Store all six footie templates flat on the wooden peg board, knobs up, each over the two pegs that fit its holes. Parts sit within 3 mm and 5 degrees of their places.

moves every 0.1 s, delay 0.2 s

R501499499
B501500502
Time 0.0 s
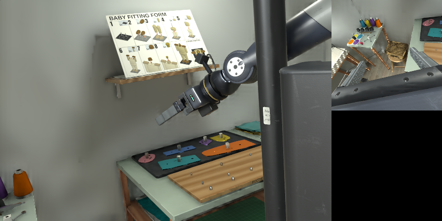C512 R496546446429550549559505581110e597473376

B503500508
R501500500 B505500516
B507499523
B510499531
B513499538
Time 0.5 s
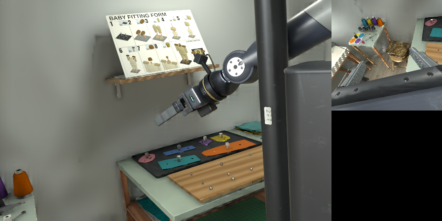C512 R494546444427550546556505583110e598473378

B516499546
B518499552
B519499558
B521499563
B523499569
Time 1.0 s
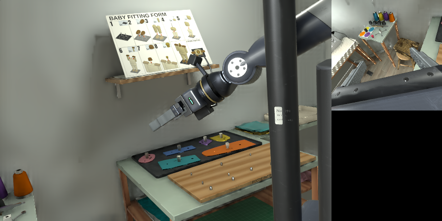C512 R489546433420550533540505592110e603473386

B524500573
B525500575
B527499580
B527499582
B527500584
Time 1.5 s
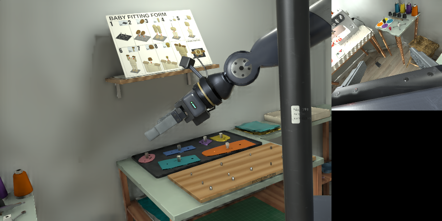C512 R485546415414550509513505599110e607473401

B527500582
B528499583
B528499583
B527499580
B526499577
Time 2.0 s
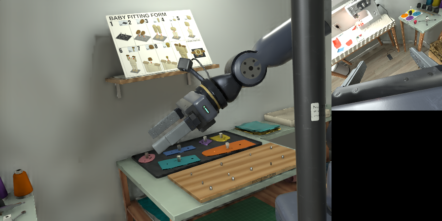C512 R486546394415550482482505598110e606473419

B525499576
B524500573
B522500567
B520499562
B519499557
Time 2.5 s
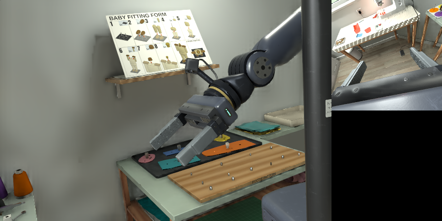C512 R492546376424550459455505589110e601473433

B517499551
B515499543
B512499537
B510499531
B507500523
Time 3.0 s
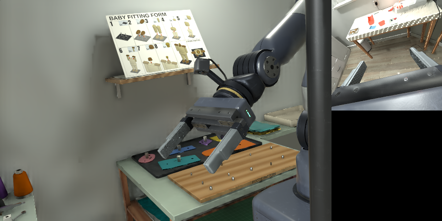C512 R499546366432550446440505580110e596473442

B505500515
hold
hold
hold
hold
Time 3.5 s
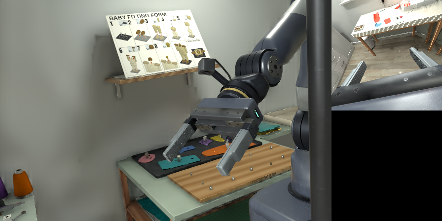C512 R501546363435550443436505577110e594473444

hold
E489499
E466496
E435492
E403488
E376485
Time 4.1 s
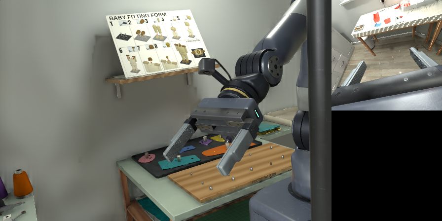C512 R501546363435550443436505577110e594473444

E355483
E345481
E345481
E356482
E375485
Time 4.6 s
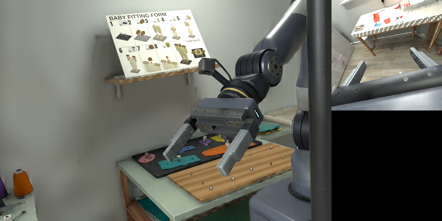C512 R501546363435550443436505577110e594473444

E402488
E436493
hold
hold
hold
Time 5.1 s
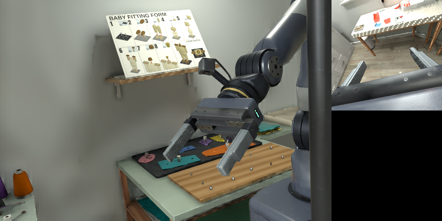C512 R501546363435550443436505577110e594473444

hold
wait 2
R501500501500500500460
R501500503500500500460
R501500505500500500460
R501501507500500500460
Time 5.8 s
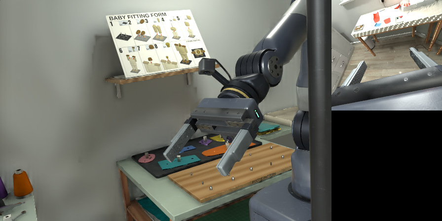C512 R501546364435550443436505577100e594473444

R500502509500500500460
R500503512500500500460
R501504514499500500467
R501505519499500500500e508502502
R501507525500501500500e507495501
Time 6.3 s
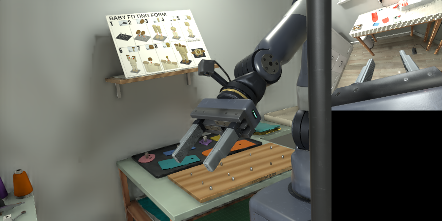C512 R501548369434550444437504578055e597474446

R501513540501505499500
R502519553502508498500
R502517556502510498500
R502517555503512497500
R502517555503513496500
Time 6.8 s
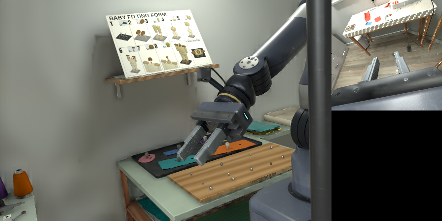C512 R501554389431553451445505583040e604474447

R501517555503514496500
R501518555502514496500
R502518556502515496500
R502518556502515496500
R501517556502514496500
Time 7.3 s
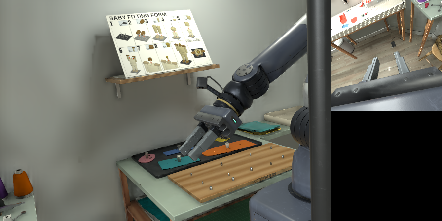C512 R501563419425560472468504595040e611475441

R502518556502514495500
R502518555502515495500
R502517556502515495500
R502517556501514495500
R502517555501514495500
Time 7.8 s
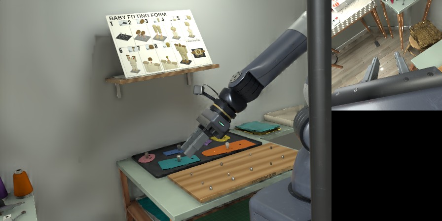C512 R501572449425566493494503600040e602473436

R502518556501515495500
R502517556500515495500
R503517555500514496500
R503517555500514496500
R502517555500514495500
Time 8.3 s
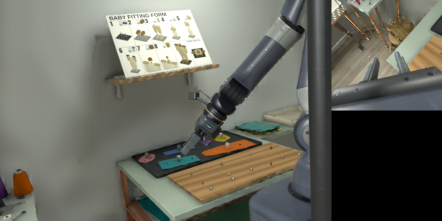C512 R502581478432572512520503598040e585472442

R502516554499514495500
R502515550499513496500
R502509531500509498500
R501503512
hold
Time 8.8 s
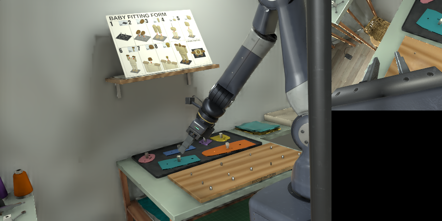C512 R502589503441577525541502591040e572475455

hold
hold
hold
R500498499
hold
hold
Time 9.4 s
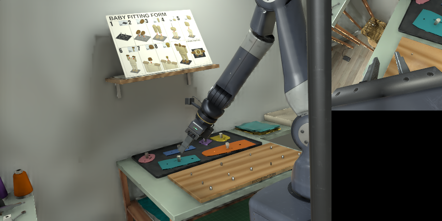C512 R502589503442577526542502591040e572475455

hold
R501503510500500499500
R502507522500502499500
R502511534499505499500
R502514543499508498500
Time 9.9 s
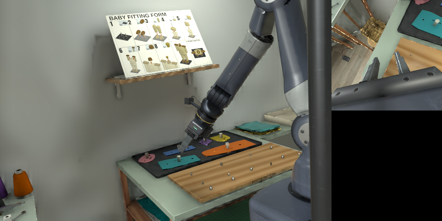C512 R502590508443577526543501590040e570476458

R503515548499510497500
R503514548499510497500
R502514546499510497500
R502514546498510497500
R503514547498511497500
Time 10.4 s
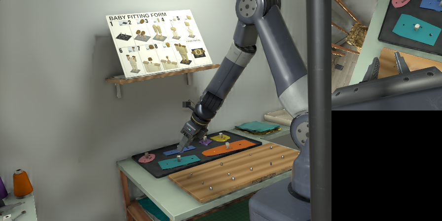C512 R502598532451581533557501582040e561483473

R503514545499511498500
R502514545499510498500
R502514545499509498500
R503511536499506498500
R502508526499503499500
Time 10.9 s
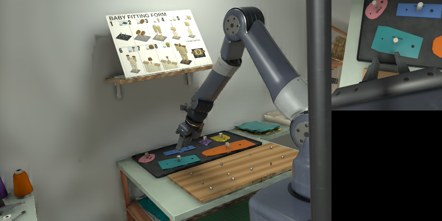C512 R502606558462584538571500570040e555494488

R502503513
hold
hold
hold
hold
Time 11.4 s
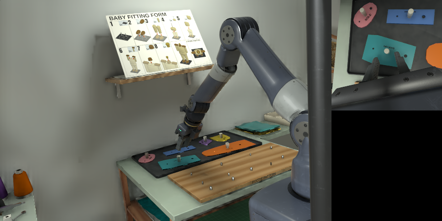C512 R502609565464585538573500568040e554498493

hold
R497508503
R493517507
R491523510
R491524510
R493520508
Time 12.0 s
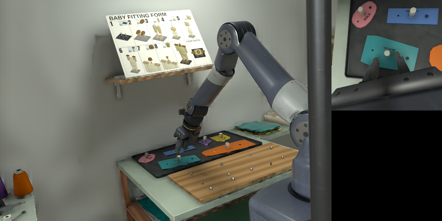C512 R499615568464585538573500568040e551503497

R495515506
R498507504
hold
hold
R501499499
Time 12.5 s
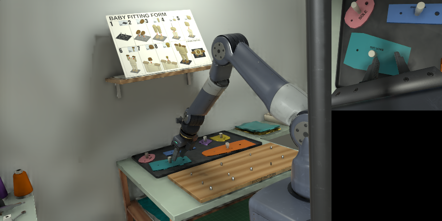C512 R497622571464585538573500568040e548509501

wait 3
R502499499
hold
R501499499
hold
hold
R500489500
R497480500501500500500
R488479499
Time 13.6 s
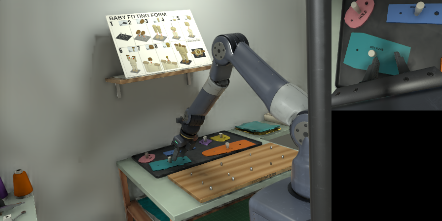C512 R497622570464585538573500568040e548508500

R480487498501500501500
R478500499
R483512499
R491517500
R497515500
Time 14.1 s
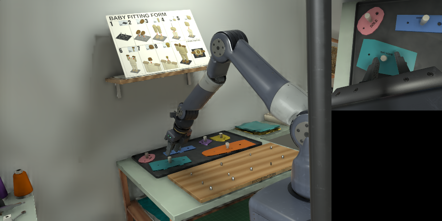C512 R488617570463584540573500568040e545509498

R501509499
R501502499
hold
hold
R501499499500500500460
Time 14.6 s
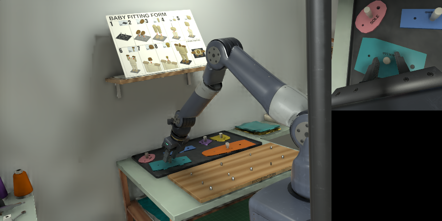C512 R487622570463584540573500568040e543512499

hold
hold
R501499500
hold
hold
hold
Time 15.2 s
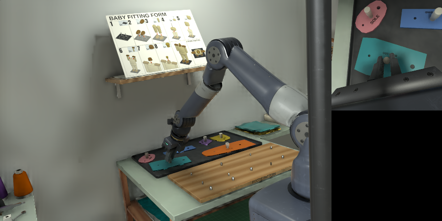C512 R487622570463584540573500568016e543512499

hold
R501488499
R504477499
R514467498
R527465498500499500500
R539472496500498501500
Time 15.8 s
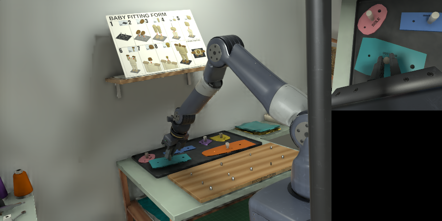C512 R488616570463584539573500568016e546506497

R546484495500498500500
R551493496500497500500
R552497495500496500500
R551499495500496500500
R551499495500497499500
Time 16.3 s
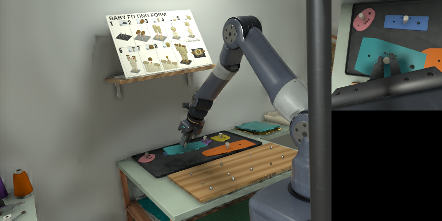C512 R511606569461584538570500571016e562496494

R552500495500497499500
R551500494500496500500
R552500494500496500500
R550499494500496500500
R550500495500497500500
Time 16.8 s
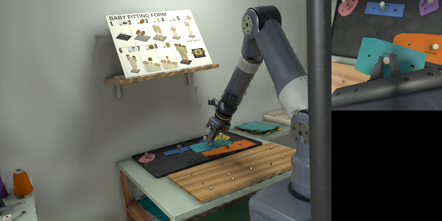C512 R538606567459584536565500576016e576491494

R551500495499497500500
R551499495499496499500
R550500494500496499500
R551504494
R548509495500499500500
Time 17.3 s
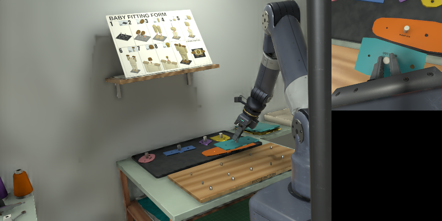C512 R566606565457584532560500580016e591490494

R534514497500499500500
R518517498
R507511499
R502504499
hold
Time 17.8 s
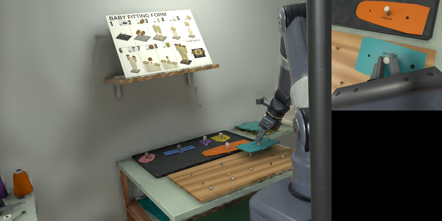C512 R584612564456584532558500581016e600494498

hold
hold
hold
R499499500
hold
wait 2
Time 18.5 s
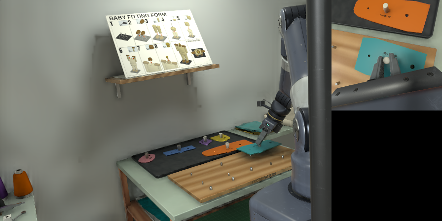C512 R584613564456584532559500581016e600495498

R501501500
R502504500
R502505500
R501504500
R500504500
R500505499
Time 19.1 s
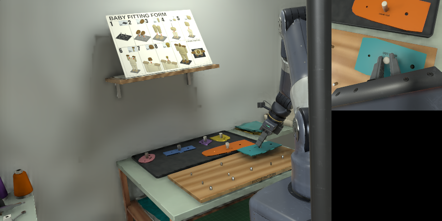C512 R584615564456584532558500581016e600496500

R500505499
R500505499
R500506499
R500506500
hold
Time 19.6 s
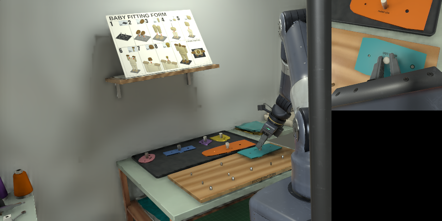C512 R584618564456584532558500581016e601498502

R500500500
hold
hold
R500500500500500500524
hold
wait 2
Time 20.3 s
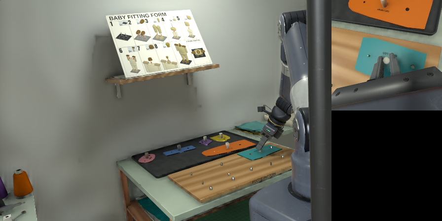C512 R584619564456584532558500581025e601498502

hold
hold
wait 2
R500489500
R498479504
R493477519501503500500
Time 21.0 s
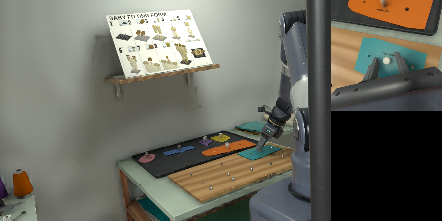C512 R584618565456584532558500581040e601497501

R487482534501506501500
R483489543501509501500
R483495546501511501500
R483498547501513501500
R483499547502513502500
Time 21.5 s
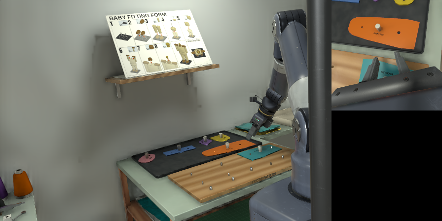C512 R577610582459583538568500573040e595499503

R482500547502513502500
R483500547502513501500
R483500547502513500500
R484500546502512501500
R483500547503512501500
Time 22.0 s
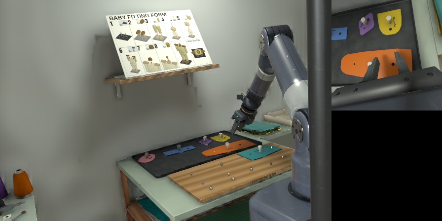C512 R567610608468582548583500555040e587510513

R484500544502511501500
R488500534502507500500
R493499522501503500500
R497499511
R499499503
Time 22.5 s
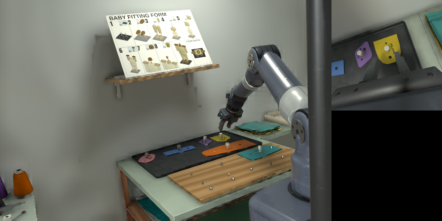C512 R559610628475580554591500542040e580524521

hold
hold
hold
hold
R498507503
R496515508
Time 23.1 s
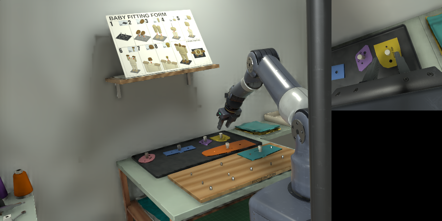C512 R559610629475580554591500542040e580525522

R495520512
R495519512
R496516510
R497513507
R499507504
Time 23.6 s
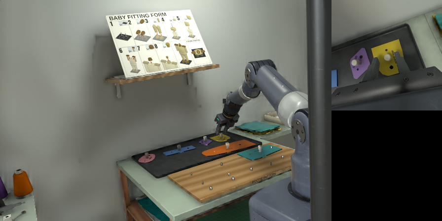C512 R556620635475580554591500542040e578538526

hold
hold
hold
R500499499500501500460
hold
hold
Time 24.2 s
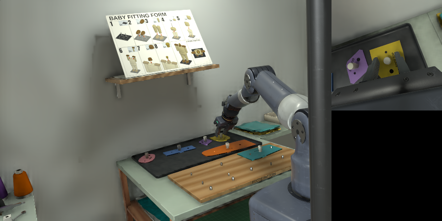C512 R555622636475580554591500542040e578541527

hold
hold
hold
hold
hold
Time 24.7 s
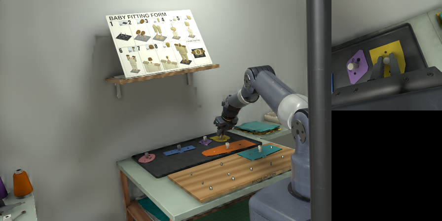C512 R555622636475580554591500541016e578540527

R501487499
R500475496
R496466485
R491466472
R488473461
R486485453
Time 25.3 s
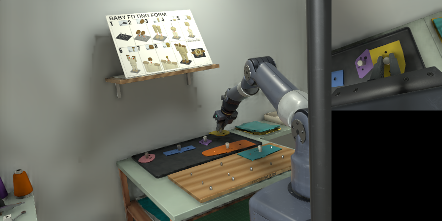C512 R554610630475580555591500541016e577526522

R485494450
R485498448
R484500446
R485500445500500500500
R485499445
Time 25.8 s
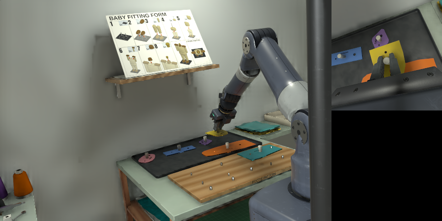C512 R547606603475580555591500541016e574505508

R486499446
R485500446
R485500446500501501500
R485499447
R484499447
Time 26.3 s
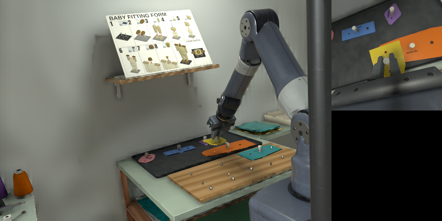C512 R539606573476579556592500540016e570492493

R484500447
R484500448
R483500447499500500500
R483500447499501500500
R483499448
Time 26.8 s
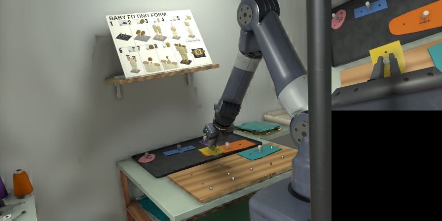C512 R531606544476579556592500539016e565485478

R482499448
R482500447499500500500
R483501448
R484504448
R485509451
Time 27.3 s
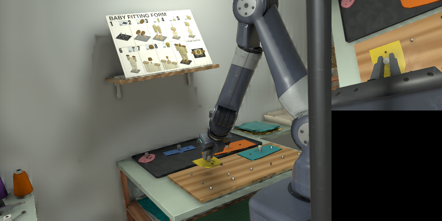C512 R522606516477580555592500538016e559481464

R489514466
R494517481
R498512493
R500504498
hold
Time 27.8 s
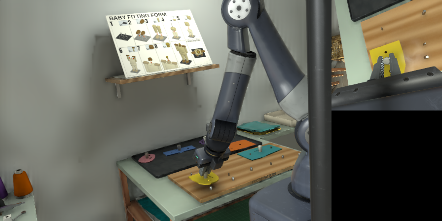C512 R518613500477580555592500538016e549484458

hold
hold
hold
R502500501
hold
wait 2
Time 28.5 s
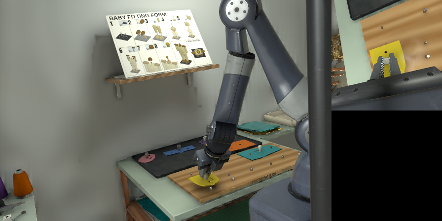C512 R518613500477580555592500539016e549484459

R501503500
R502507500
R501508500
R501507500
R501506500
R501506500
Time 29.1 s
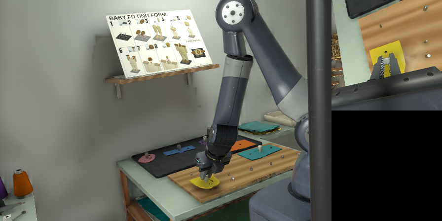C512 R518616500477580555592500538016e545486461

R501506500
R501506500500501500500
hold
hold
hold
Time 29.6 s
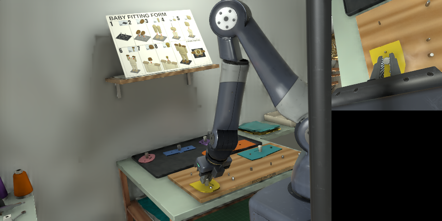C512 R518619500477580555593500538016e542489462

R501500500500500500524
hold
hold
hold
hold
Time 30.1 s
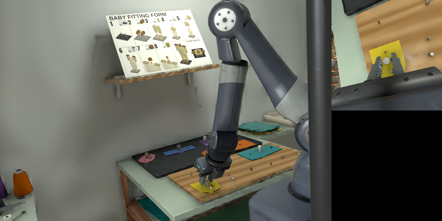C512 R518619500477580555593500538034e541489462

hold
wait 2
R500489501
R498479504
R491477517
R482480532500501500500
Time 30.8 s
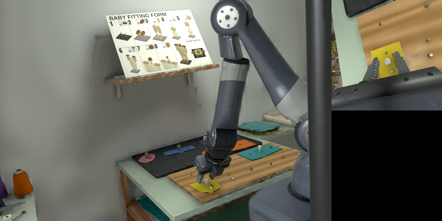C512 R518615500477580555593500538040e546486460

R476487541500503500500
R474493544500503500500
R473498545500503500500
R473500546501503500500
R473500545501504500500
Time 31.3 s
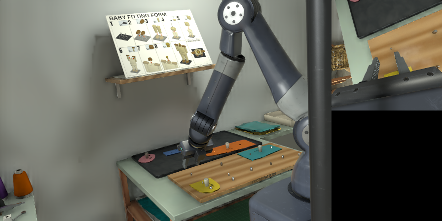C512 R504609521480580556594501534040e548487467

R474500544501504500500
R473500545500503500500
R473500546500503500500
R473500545501504500500
R474500544501504500500
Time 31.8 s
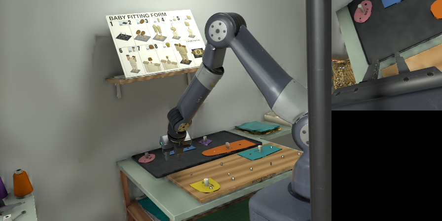C512 R488610545484580557596500527040e539497478

R474500544500503500500
R474500545500503500500
R475500543501503501500
R475500541501503501500
R477499537501503500500
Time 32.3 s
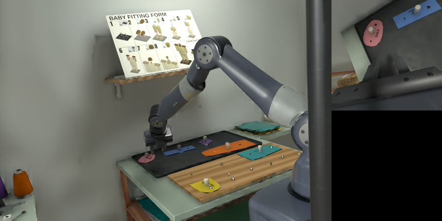C512 R473611569487580558598500521040e531514489

R480499534501502500500
R485499527
R490499518
R495498508
R499498502
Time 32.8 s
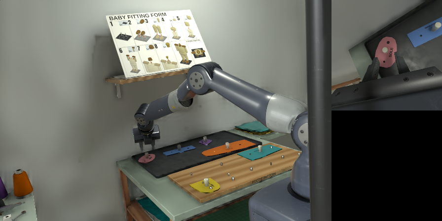C512 R462611585489580559598500518040e525531497

hold
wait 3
R501498499
hold
hold
hold
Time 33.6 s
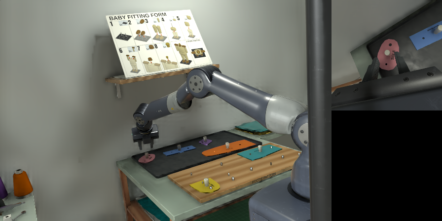C512 R462611586489580559598500518040e525532497

R501507504
R500514509
R500520513
R499519513
R500517512
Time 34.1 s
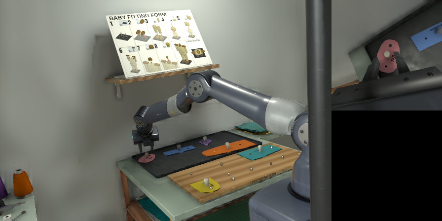C512 R461616589489580559598500518040e524539499

R500512509
R501506504
hold
R501498500
hold
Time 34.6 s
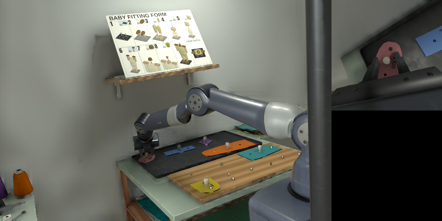C512 R461622593489580559598500518040e524548502

R501499500500500500461
hold
hold
hold
hold
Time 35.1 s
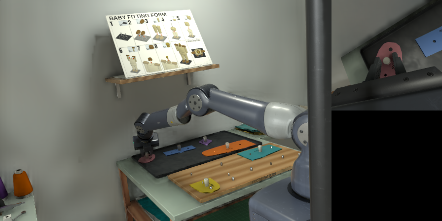C512 R461622593489580559598500518021e524548502

hold
hold
hold
R501487499
R504475498
R513467495
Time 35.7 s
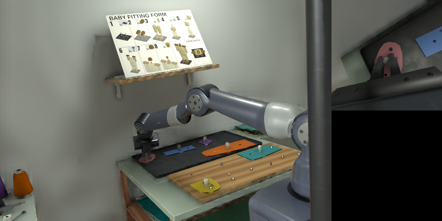C512 R461621593489580559598500518016e524547501

R524468492
R532475488500499500500
R537485485500497500500
R540493482500496500500
R542497479500495500500
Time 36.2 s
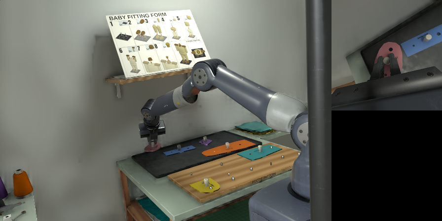C512 R474607588488579560598500520016e532522498

R544499476500494500500
R546500474501493500500
R548500472501493500500
R547500472501492500500
R548499473501491500500
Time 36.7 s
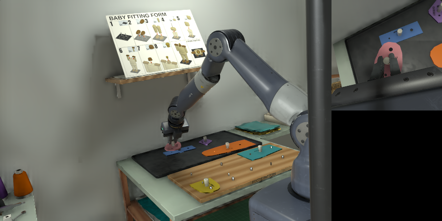C512 R498606577480578559595500532016e546503493

R546500475501490500500
R538501479500491500500
R528501485500493500500
R517500492500496500500
R507500497500498500500
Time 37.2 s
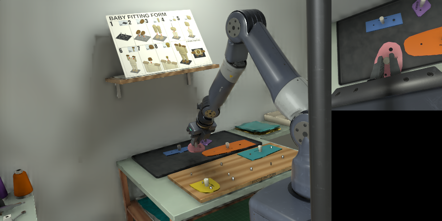C512 R519606565470577557588500547016e560493489

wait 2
R501499500
hold
R502499499
R508499497
R515498496500498500500
R521498495500495500500
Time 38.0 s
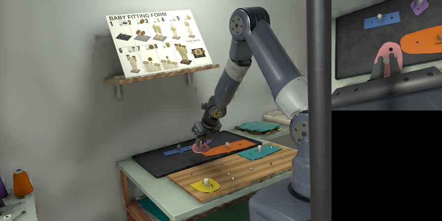C512 R522606565470577556588499548016e562492489

R523499493500493500500
R524500492499490500500
R527500491499486500500
R529500491499483499500
R529500490499482499500
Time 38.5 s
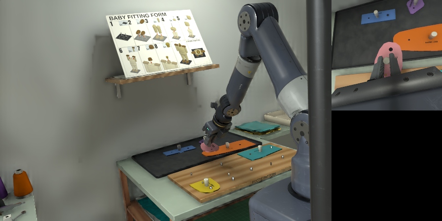C512 R533606562462577552580499559016e572489490

R529500490499481499500
R529500491500481500500
R529500491500482500500
R529500490500482500500
R529500490499482499500
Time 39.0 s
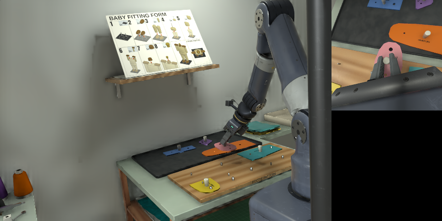C512 R549606558448577536556499583016e585489492

R529500491499482499500
R529500490500481499500
R529500490500481500500
R529500491500482500500
R529500491500482499500
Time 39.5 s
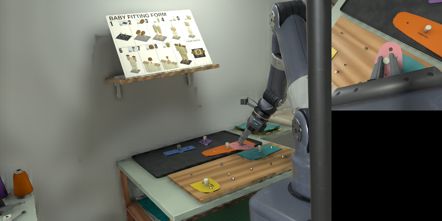C512 R565606553440578516524499597016e596492496

R529500491500482499500
R529500491500482500500
R529500491500482500500
R529500490500482499500
R529500490500481499500
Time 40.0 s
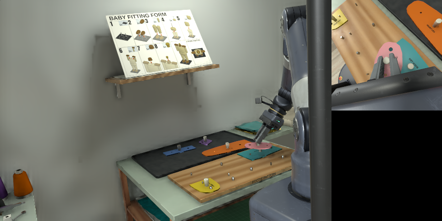C512 R581606549438578495490498599016e604496499

R529500491500481499500
R532501490500482499500
R538504488500483500500
R537510489500487500500
R526516492
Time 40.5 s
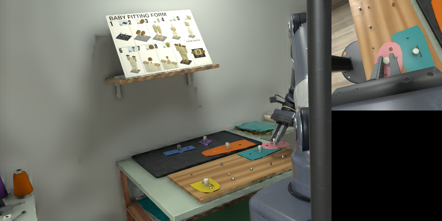C512 R598607544445579475457498590016e611502503

R513515495500498499500
R506508498
R501502499
hold
hold
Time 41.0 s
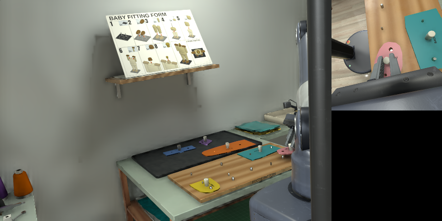C512 R608613541447580470449499586016e616506505

hold
hold
R499499500
hold
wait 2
R499504499500500501500
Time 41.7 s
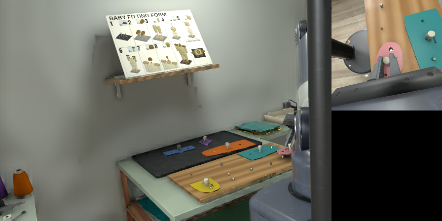C512 R608613541447580470449499586016e615506505

R499507499
R500508499
R500506499
R500506499
R500507500
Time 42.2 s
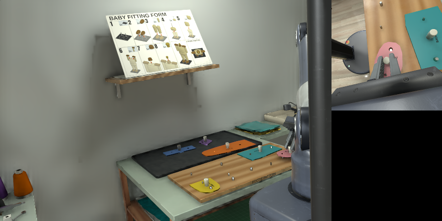C512 R608616541447579470449498586016e616508506

R500507500
R499505499
R499502499
R500501499
hold
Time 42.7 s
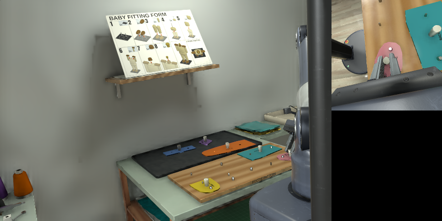C512 R608619541447579470449498586016e617510508

hold
R500501499500500500524
hold
hold
hold
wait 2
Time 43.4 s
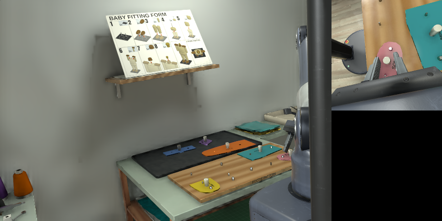C512 R608619541447579470449498586040e617510508

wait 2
R498488501
R495478505500501500500
R484477517500506499500
R474483530500511499500
R468489536501516498500
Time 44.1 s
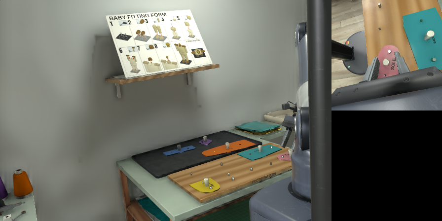C512 R605613545446579472452499588040e614506506

R469495536501519498500
R470499534501519498500
R470501535501519498500
R470501535501519498500
R471500534500519499500
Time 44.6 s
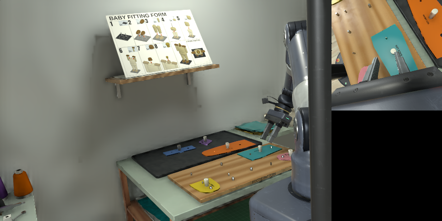C512 R587610564443582491483499598040e605506508

R470500535500520499500
R470500535501520498500
R470500535501519498500
R470501535500518498500
R475501529500512499500
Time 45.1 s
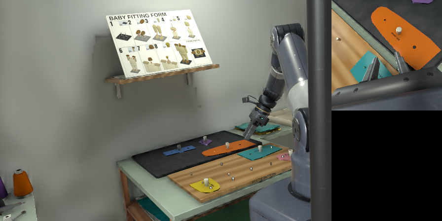C512 R570610582446583511519500598040e595508512

R481500522500506500500
R490499512
R497499503501501500500
hold
hold
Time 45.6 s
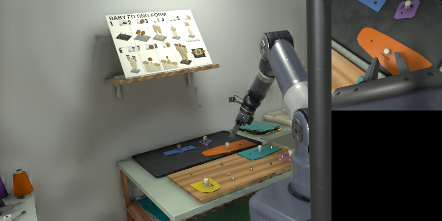C512 R562611592448584517531500595040e590512515

hold
hold
R501499499
hold
R501499499
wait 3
R495506501
R491514503
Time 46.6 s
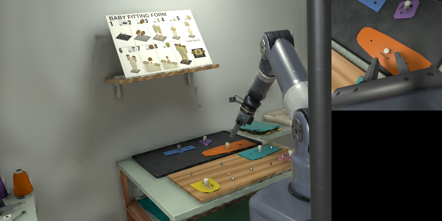C512 R562611592448584517531500595040e590511514

R488520503
R487519504
R488517503
R492512502
R496506501
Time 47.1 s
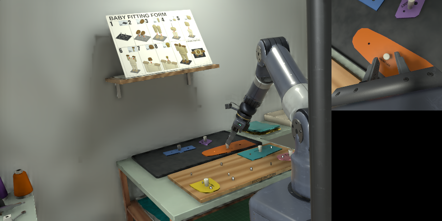C512 R556620594448584517531500595040e587518519

R499501500
hold
hold
R500499499500500500461
hold
hold
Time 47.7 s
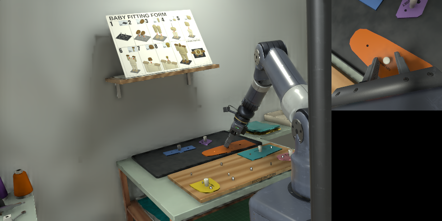C512 R555622595448584517531500595040e586519519

hold
hold
hold
hold
hold
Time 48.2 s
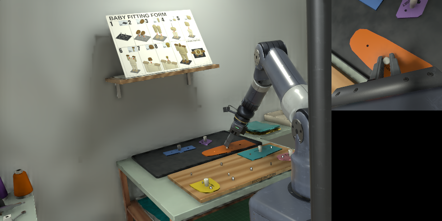C512 R555622595448584517531500595016e586519519

R501488499
R499476497
R493467486
R485466473500499500500
R478475462
R475486456500498500500
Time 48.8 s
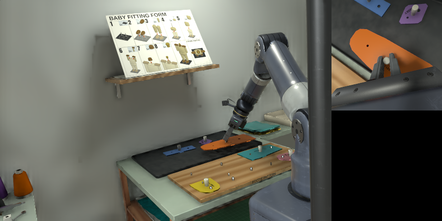C512 R552610589448584517530499595016e585509512

R474494453
R473497452499498500500
R474499453499498500500
R474499453500498500500
R474499452500498500500
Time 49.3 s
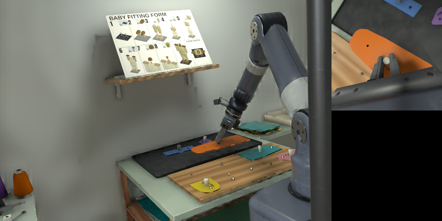C512 R538607564448584515528500596016e578495499

R474500453500498500500
R473503453500498500500
R476506457
R483512468
R490516481
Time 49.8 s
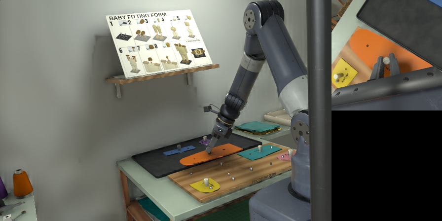C512 R525609539448584514525499597016e571488488

R497512492
hold
hold
R501499500500499500500
hold
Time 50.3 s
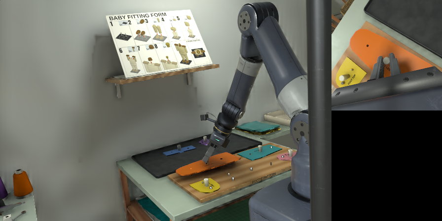C512 R522613534448584514525499597016e568490489

hold
R500503500500500501500
R500506501
R500507501500501501500
R500505500
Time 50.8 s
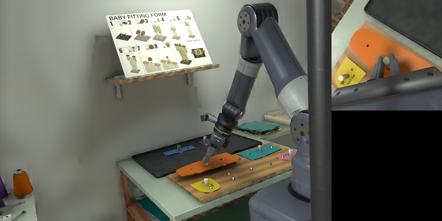C512 R522615534447584513524500597016e567491490

R501506499
R501506499
R501506500
R500505500
hold
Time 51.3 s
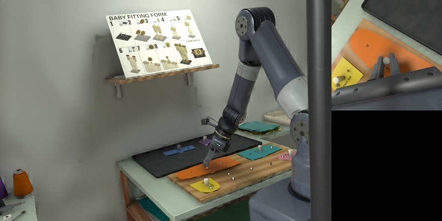C512 R522619534447584514525500597016e566493493

R500500499
hold
hold
R501500500500500500524
hold
hold
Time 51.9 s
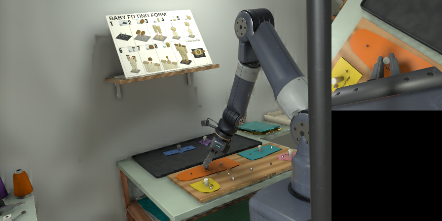C512 R522619534447584514525500597020e566494493

hold
hold
hold
R500500499
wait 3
R501489501
R500479505
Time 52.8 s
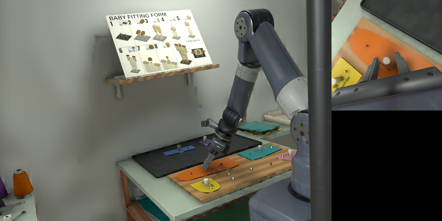C512 R522620534447584514525500597040e566494494

R497477520500499501500
R493482536
R491489545500498501500
R491495546
R491498549501498501500
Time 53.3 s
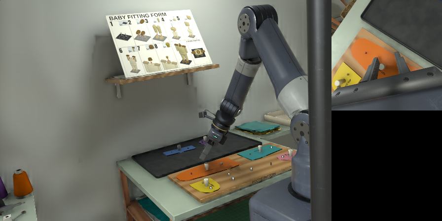C512 R520611545446583513524500597040e568493494

R490499549501498501500
R490500547501498501500
R491500547501498502500
R491500547
R491500546501499501500
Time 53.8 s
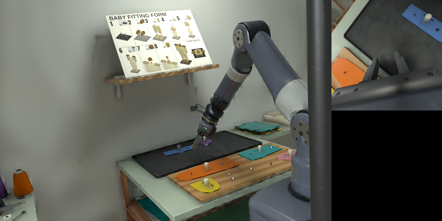C512 R513610571444582511519500598040e565506507

R491500543501498501500
R492499541501498502500
R493499536
R494499533
R495499525
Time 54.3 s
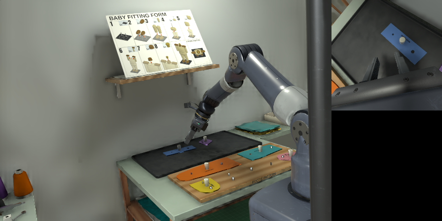C512 R508611594442581509516500599040e563525518

R497499516
R499499508
hold
hold
R495506500
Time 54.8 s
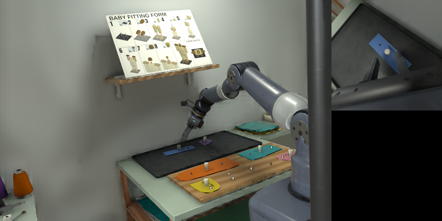C512 R506611604442581509516500599040e562535522

R490514502
R487519502
R487519502
R489516501
R492512501
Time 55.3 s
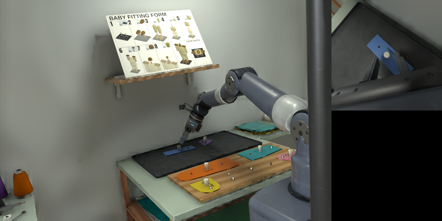C512 R501617605442581510516500599040e559543523

R496506501
hold
hold
R501498499
hold
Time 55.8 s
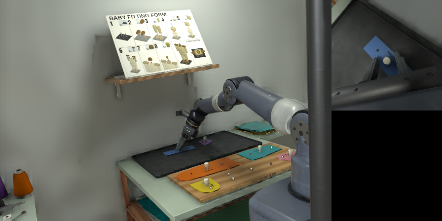C512 R498622605442581510516500599040e558548524

R501499499500499500460
hold
hold
hold
hold
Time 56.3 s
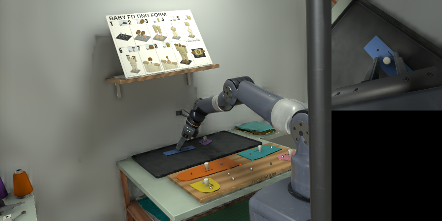C512 R498622605442581509515500599026e558548524

hold
hold
hold
R501487499
R502475497
R509468490500501500500
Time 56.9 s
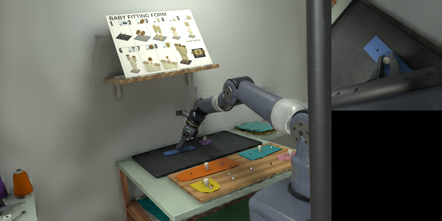C512 R498622605442581509515500599016e558547524

R516470482500502500500
R521477476500504500500
R524486473500505500500
R525493471500508500500
R527497469500511500500
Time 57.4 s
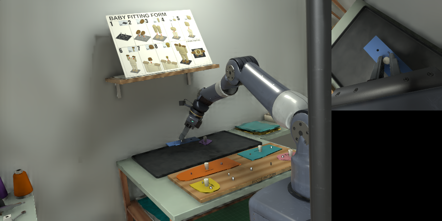C512 R505608597442581512520499598016e563522517

R529499467499513499500
R530499466499516499500
R529499467500518500500
R527500469500518500500
R525500471500519500500
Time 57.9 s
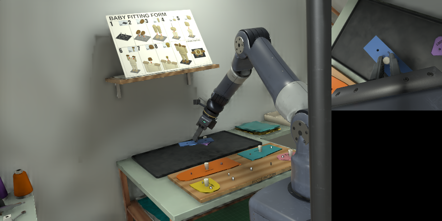C512 R521607581447581526543499590016e570502504

R523500474500519499500
R521500477499519499500
R519499479499519500500
R518499480500519500500
R517499482500519500500
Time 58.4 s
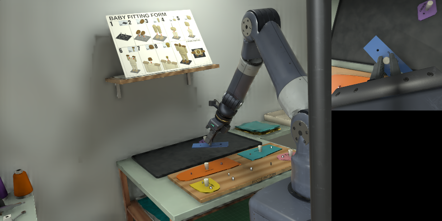C512 R534607568460581543572500569016e572491493

R516500483500519500500
R515500484500519500500
R514500485500519500500
R514500486500519500500
R513500487500519499500
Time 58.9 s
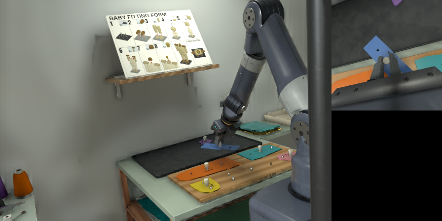C512 R543607559477581554592500539016e571487486

R513500487500519499500
R512500487500519500500
R512499488500519500500
R511500489500519500500
R511500490500520500500
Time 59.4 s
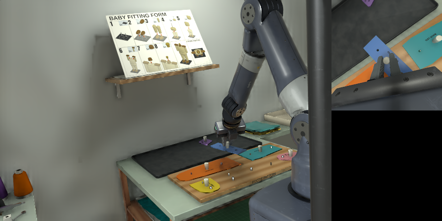C512 R550607552498581559600500504016e568485481

R510500490500519500500
R510499490500519500500
R510499490500519500500
R509500491500519500500
R509500491500519500500
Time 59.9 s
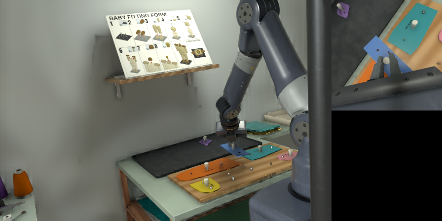C512 R556607547519581555595500468016e564485479

R509499491500519500500
R509499491500520500500
R508500492500520500500
R508500492500519500500
R508499492500519500500
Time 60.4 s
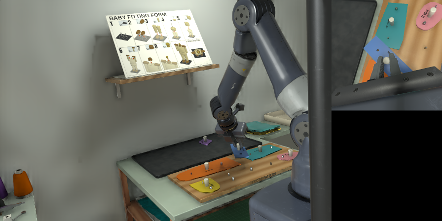C512 R560607542537581545577500436016e561487480

R508499492500519500500
R508500492500519500500
R508500492500519500500
R507499492500519500500
R507499492500520500500
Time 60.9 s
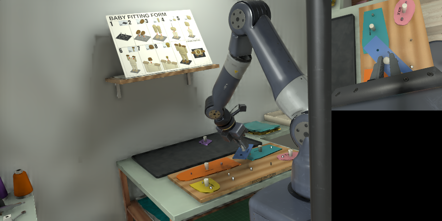C512 R564607538550581529550500413016e559489483

R508500491500519500500
R508500490500519500500
R508500490500519500500
R509500490500519500500
R510501488500519500500
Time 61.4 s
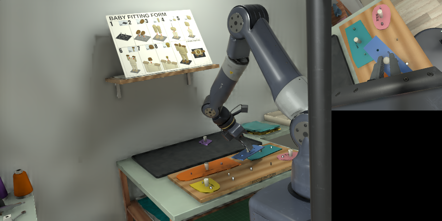C512 R568607533557582509516499401016e560491487

R512503485500519500500
R515506483500518500500
R514512484500512500500
R510517488500506500500
R506512493
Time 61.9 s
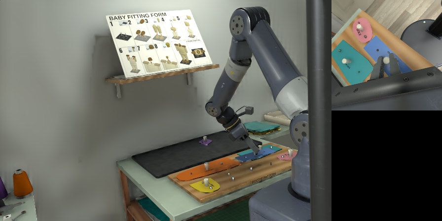C512 R574609526557582489481499402016e562493490

hold
hold
hold
hold
hold
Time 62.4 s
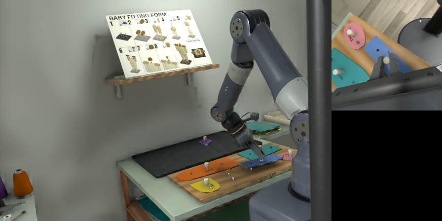C512 R576613524557581487479499402016e562494492

R500504499
R500508499500500501500
R500508500
R501506500
R501506500
R501507499
R500507499
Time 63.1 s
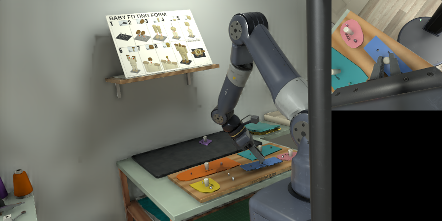C512 R576617524556582487479499402016e561496494

R500505500
R500503500
hold
hold
R500501499500500500524
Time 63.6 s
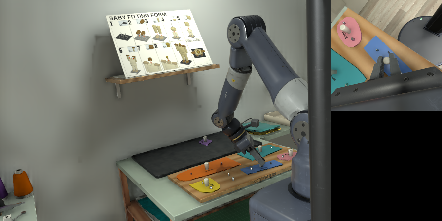C512 R576620524556582487479499402016e560497496

hold
hold
hold
R501499500
hold
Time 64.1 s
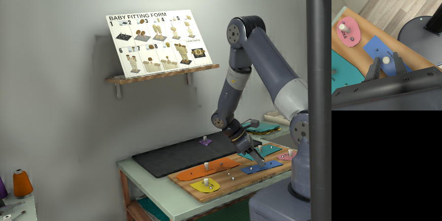C512 R576620524556582487479499402040e560498496

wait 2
R500488501
R498478505500499500500
R492477520500496500500
R486481535500492500500
R484488542500487500500
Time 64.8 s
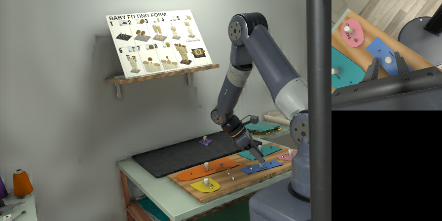C512 R575614526556582488480499402040e562495493

R484494541500483500500
R485498539500482499500
R485500538500482499500
R485501538501481500500
R485500537501481500500
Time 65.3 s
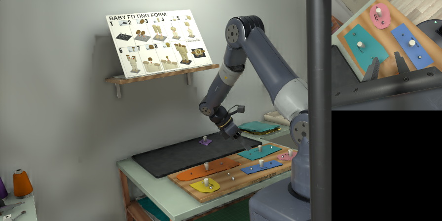C512 R566610548558581503507499400040e557500497

R485500537500482500500
R485500538500482500500
R485500538501481500500
R485499537501481500500
R484500538501481500500
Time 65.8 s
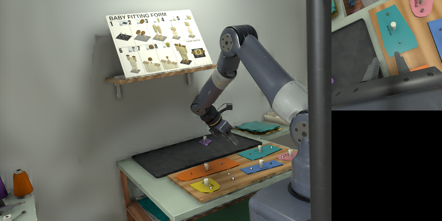C512 R557610568554581523540499409040e554505501

R485500538501482500500
R485500537500482500500
R485500538500481500500
R485500538501481500500
R485500537501482501500
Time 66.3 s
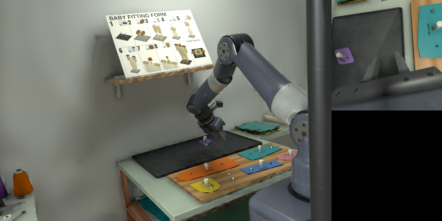C512 R547610589543581540569499428040e553513506

R484499537501482501500
R484500538501482500500
R484500539500484500500
R483500540500488500500
R487500531501492500500
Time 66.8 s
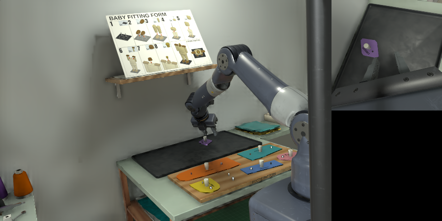C512 R538611610527581553589499455040e553523513

R492500520
R497498509
R499499502500500501500
hold
hold
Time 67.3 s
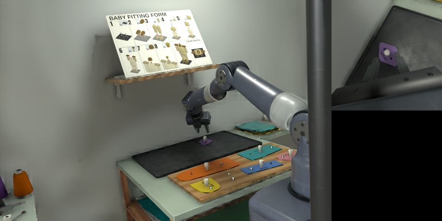C512 R532611622522580555593499464040e552533517

R503507504
R505514509
R506519511
R506519511
R505516510
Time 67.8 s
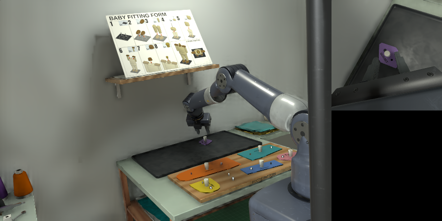C512 R533615624521581555593500464040e552540520

R504512508
R502506504
hold
hold
R501499499
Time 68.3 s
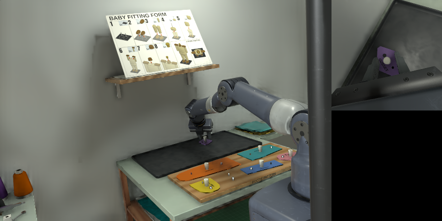C512 R535622629521581555593500464040e553548522

R501499499500500500461
hold
hold
hold
hold
hold
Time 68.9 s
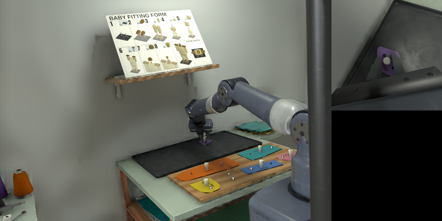C512 R535622629521581555593500464018e553548522

hold
hold
R500485498
R500472495
R501467485500499500500
R502473475500498500500
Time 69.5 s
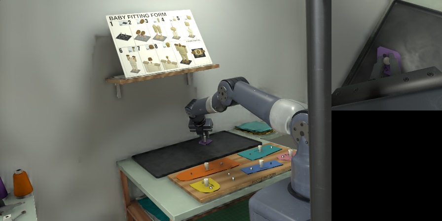C512 R535618628521580556593500464016e553543521

R501479467500497500500
R501489463500495500500
R502494459500492500500
R503497457500490500500
R504499454500487499500
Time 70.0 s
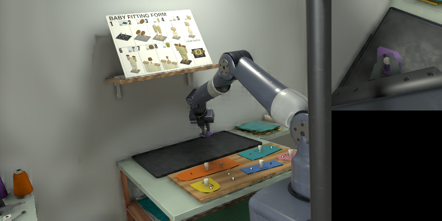C512 R536607613518580557596500471016e556517510

R504500451500485499500
R503500451500483500500
R503500451500482500500
R504500454500481500500
R503501459500481500500
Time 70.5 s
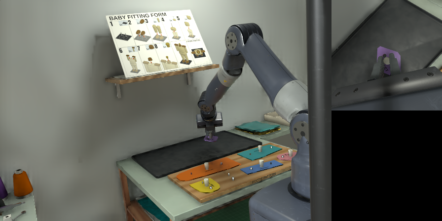C512 R538607588502579561600499498016e562498497

R502501463500481500500
R501500466500481500500
R501500470500481500500
R501501474500481500500
R500501476500481500500
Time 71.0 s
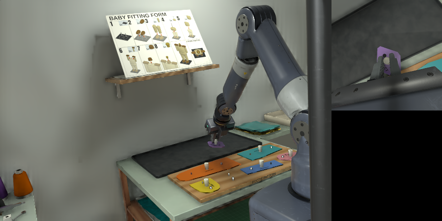C512 R539606568480579559594499533016e569490489

R500501477499481500500
R500500479499481500500
R500501480499480500500
R500500482500481500500
R500500483500481500500
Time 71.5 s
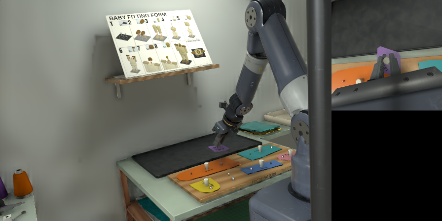C512 R540607555461579548577499564016e574487487

R500500484500481500500
R499500485499480500500
R499499486499481500500
R500499486500481500500
R500500486500480500500
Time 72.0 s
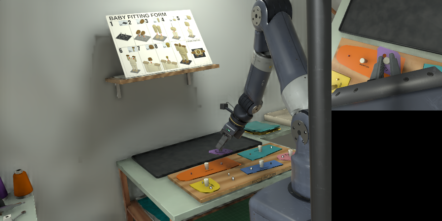C512 R539607547447579530549499587016e579487488

R500500487500480499500
R500500488500481499500
R500499488500481500500
R500500487500481500500
R500500488500481500500
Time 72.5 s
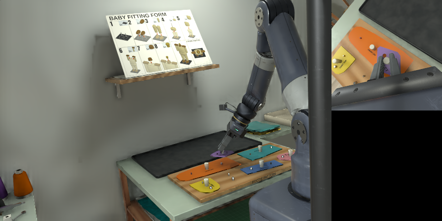C512 R539607540441580510514498599016e581488491

R500499489499481500500
R500499489499481500500
R501500489500481500500
R501500489500481500500
R500499490500481500500
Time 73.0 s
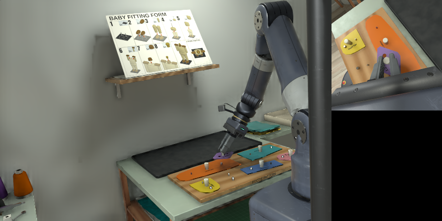C512 R539607534441580488478499598016e580491494

R500499490500481500500
R501500490500481500500
R501500490500481500500
R501499490500480500500
R501499490500480500500
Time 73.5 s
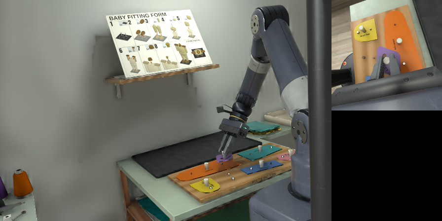C512 R540607528449580468445499584016e578493497

R501500490500481500500
R502500489500481500500
R502499488500481500500
R501499488500481500500
R502500487499481500500
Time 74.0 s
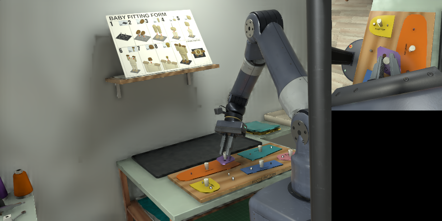C512 R540607523464580452419498558016e573495498

R502501486499481500500
R502502482500481500500
R502504479500482500500
R502510478500487500500
R502516480500493500500
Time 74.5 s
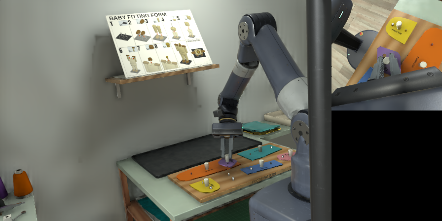C512 R541608515483580442403498526016e568496497

R501512487
hold
hold
hold
R501503500
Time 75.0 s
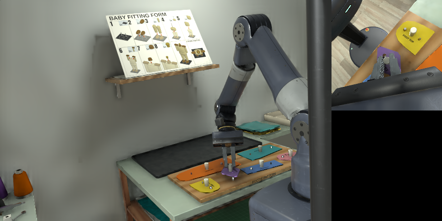C512 R542613508489580441401499517016e565497497

R501507500
R501508500
R501507500
R501507500
R500507499
R500506499
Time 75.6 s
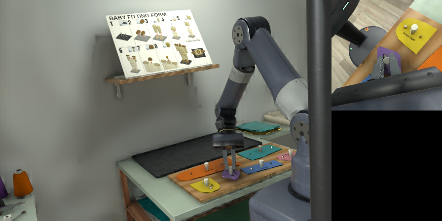C512 R542616508489580441401499517016e565499500

R501505499
R501503500
hold
R501501500501500500500
hold
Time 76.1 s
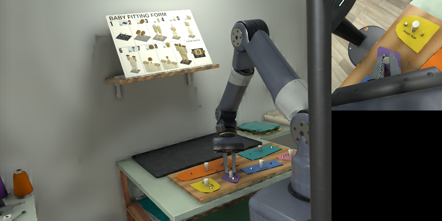C512 R542619508489580441401498517016e564501501

hold
R500501500500500500524
hold
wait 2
R501499499
hold
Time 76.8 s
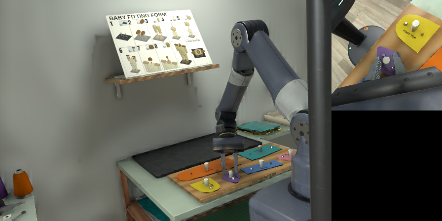C512 R542619509489580441401499517039e564501501

hold
hold
R501491500500500500540
R501481500500500500540
R501471504501500500540
R502465508500500500535
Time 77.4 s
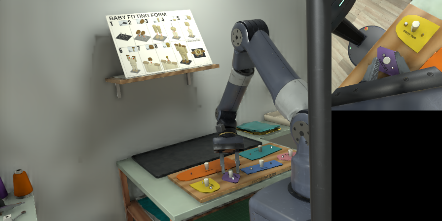C512 R542617509489580441401499517049e565498499

R504462512
R504463514
R503470511
R502479508
R502489504
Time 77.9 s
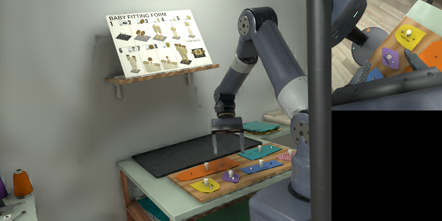C512 R543598514489580441401498517089e570491492

hold
hold
hold
hold
hold
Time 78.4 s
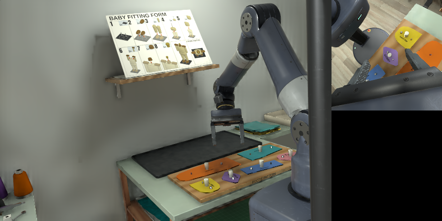C512 R543594516489580441401498517089e570491491

hold
hold
hold
hold
hold
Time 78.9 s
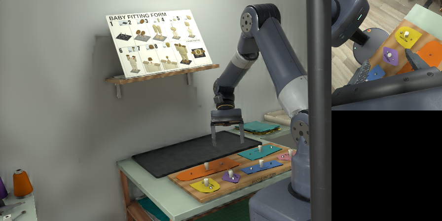C512 R543594516489580441401498517089e570491491

done
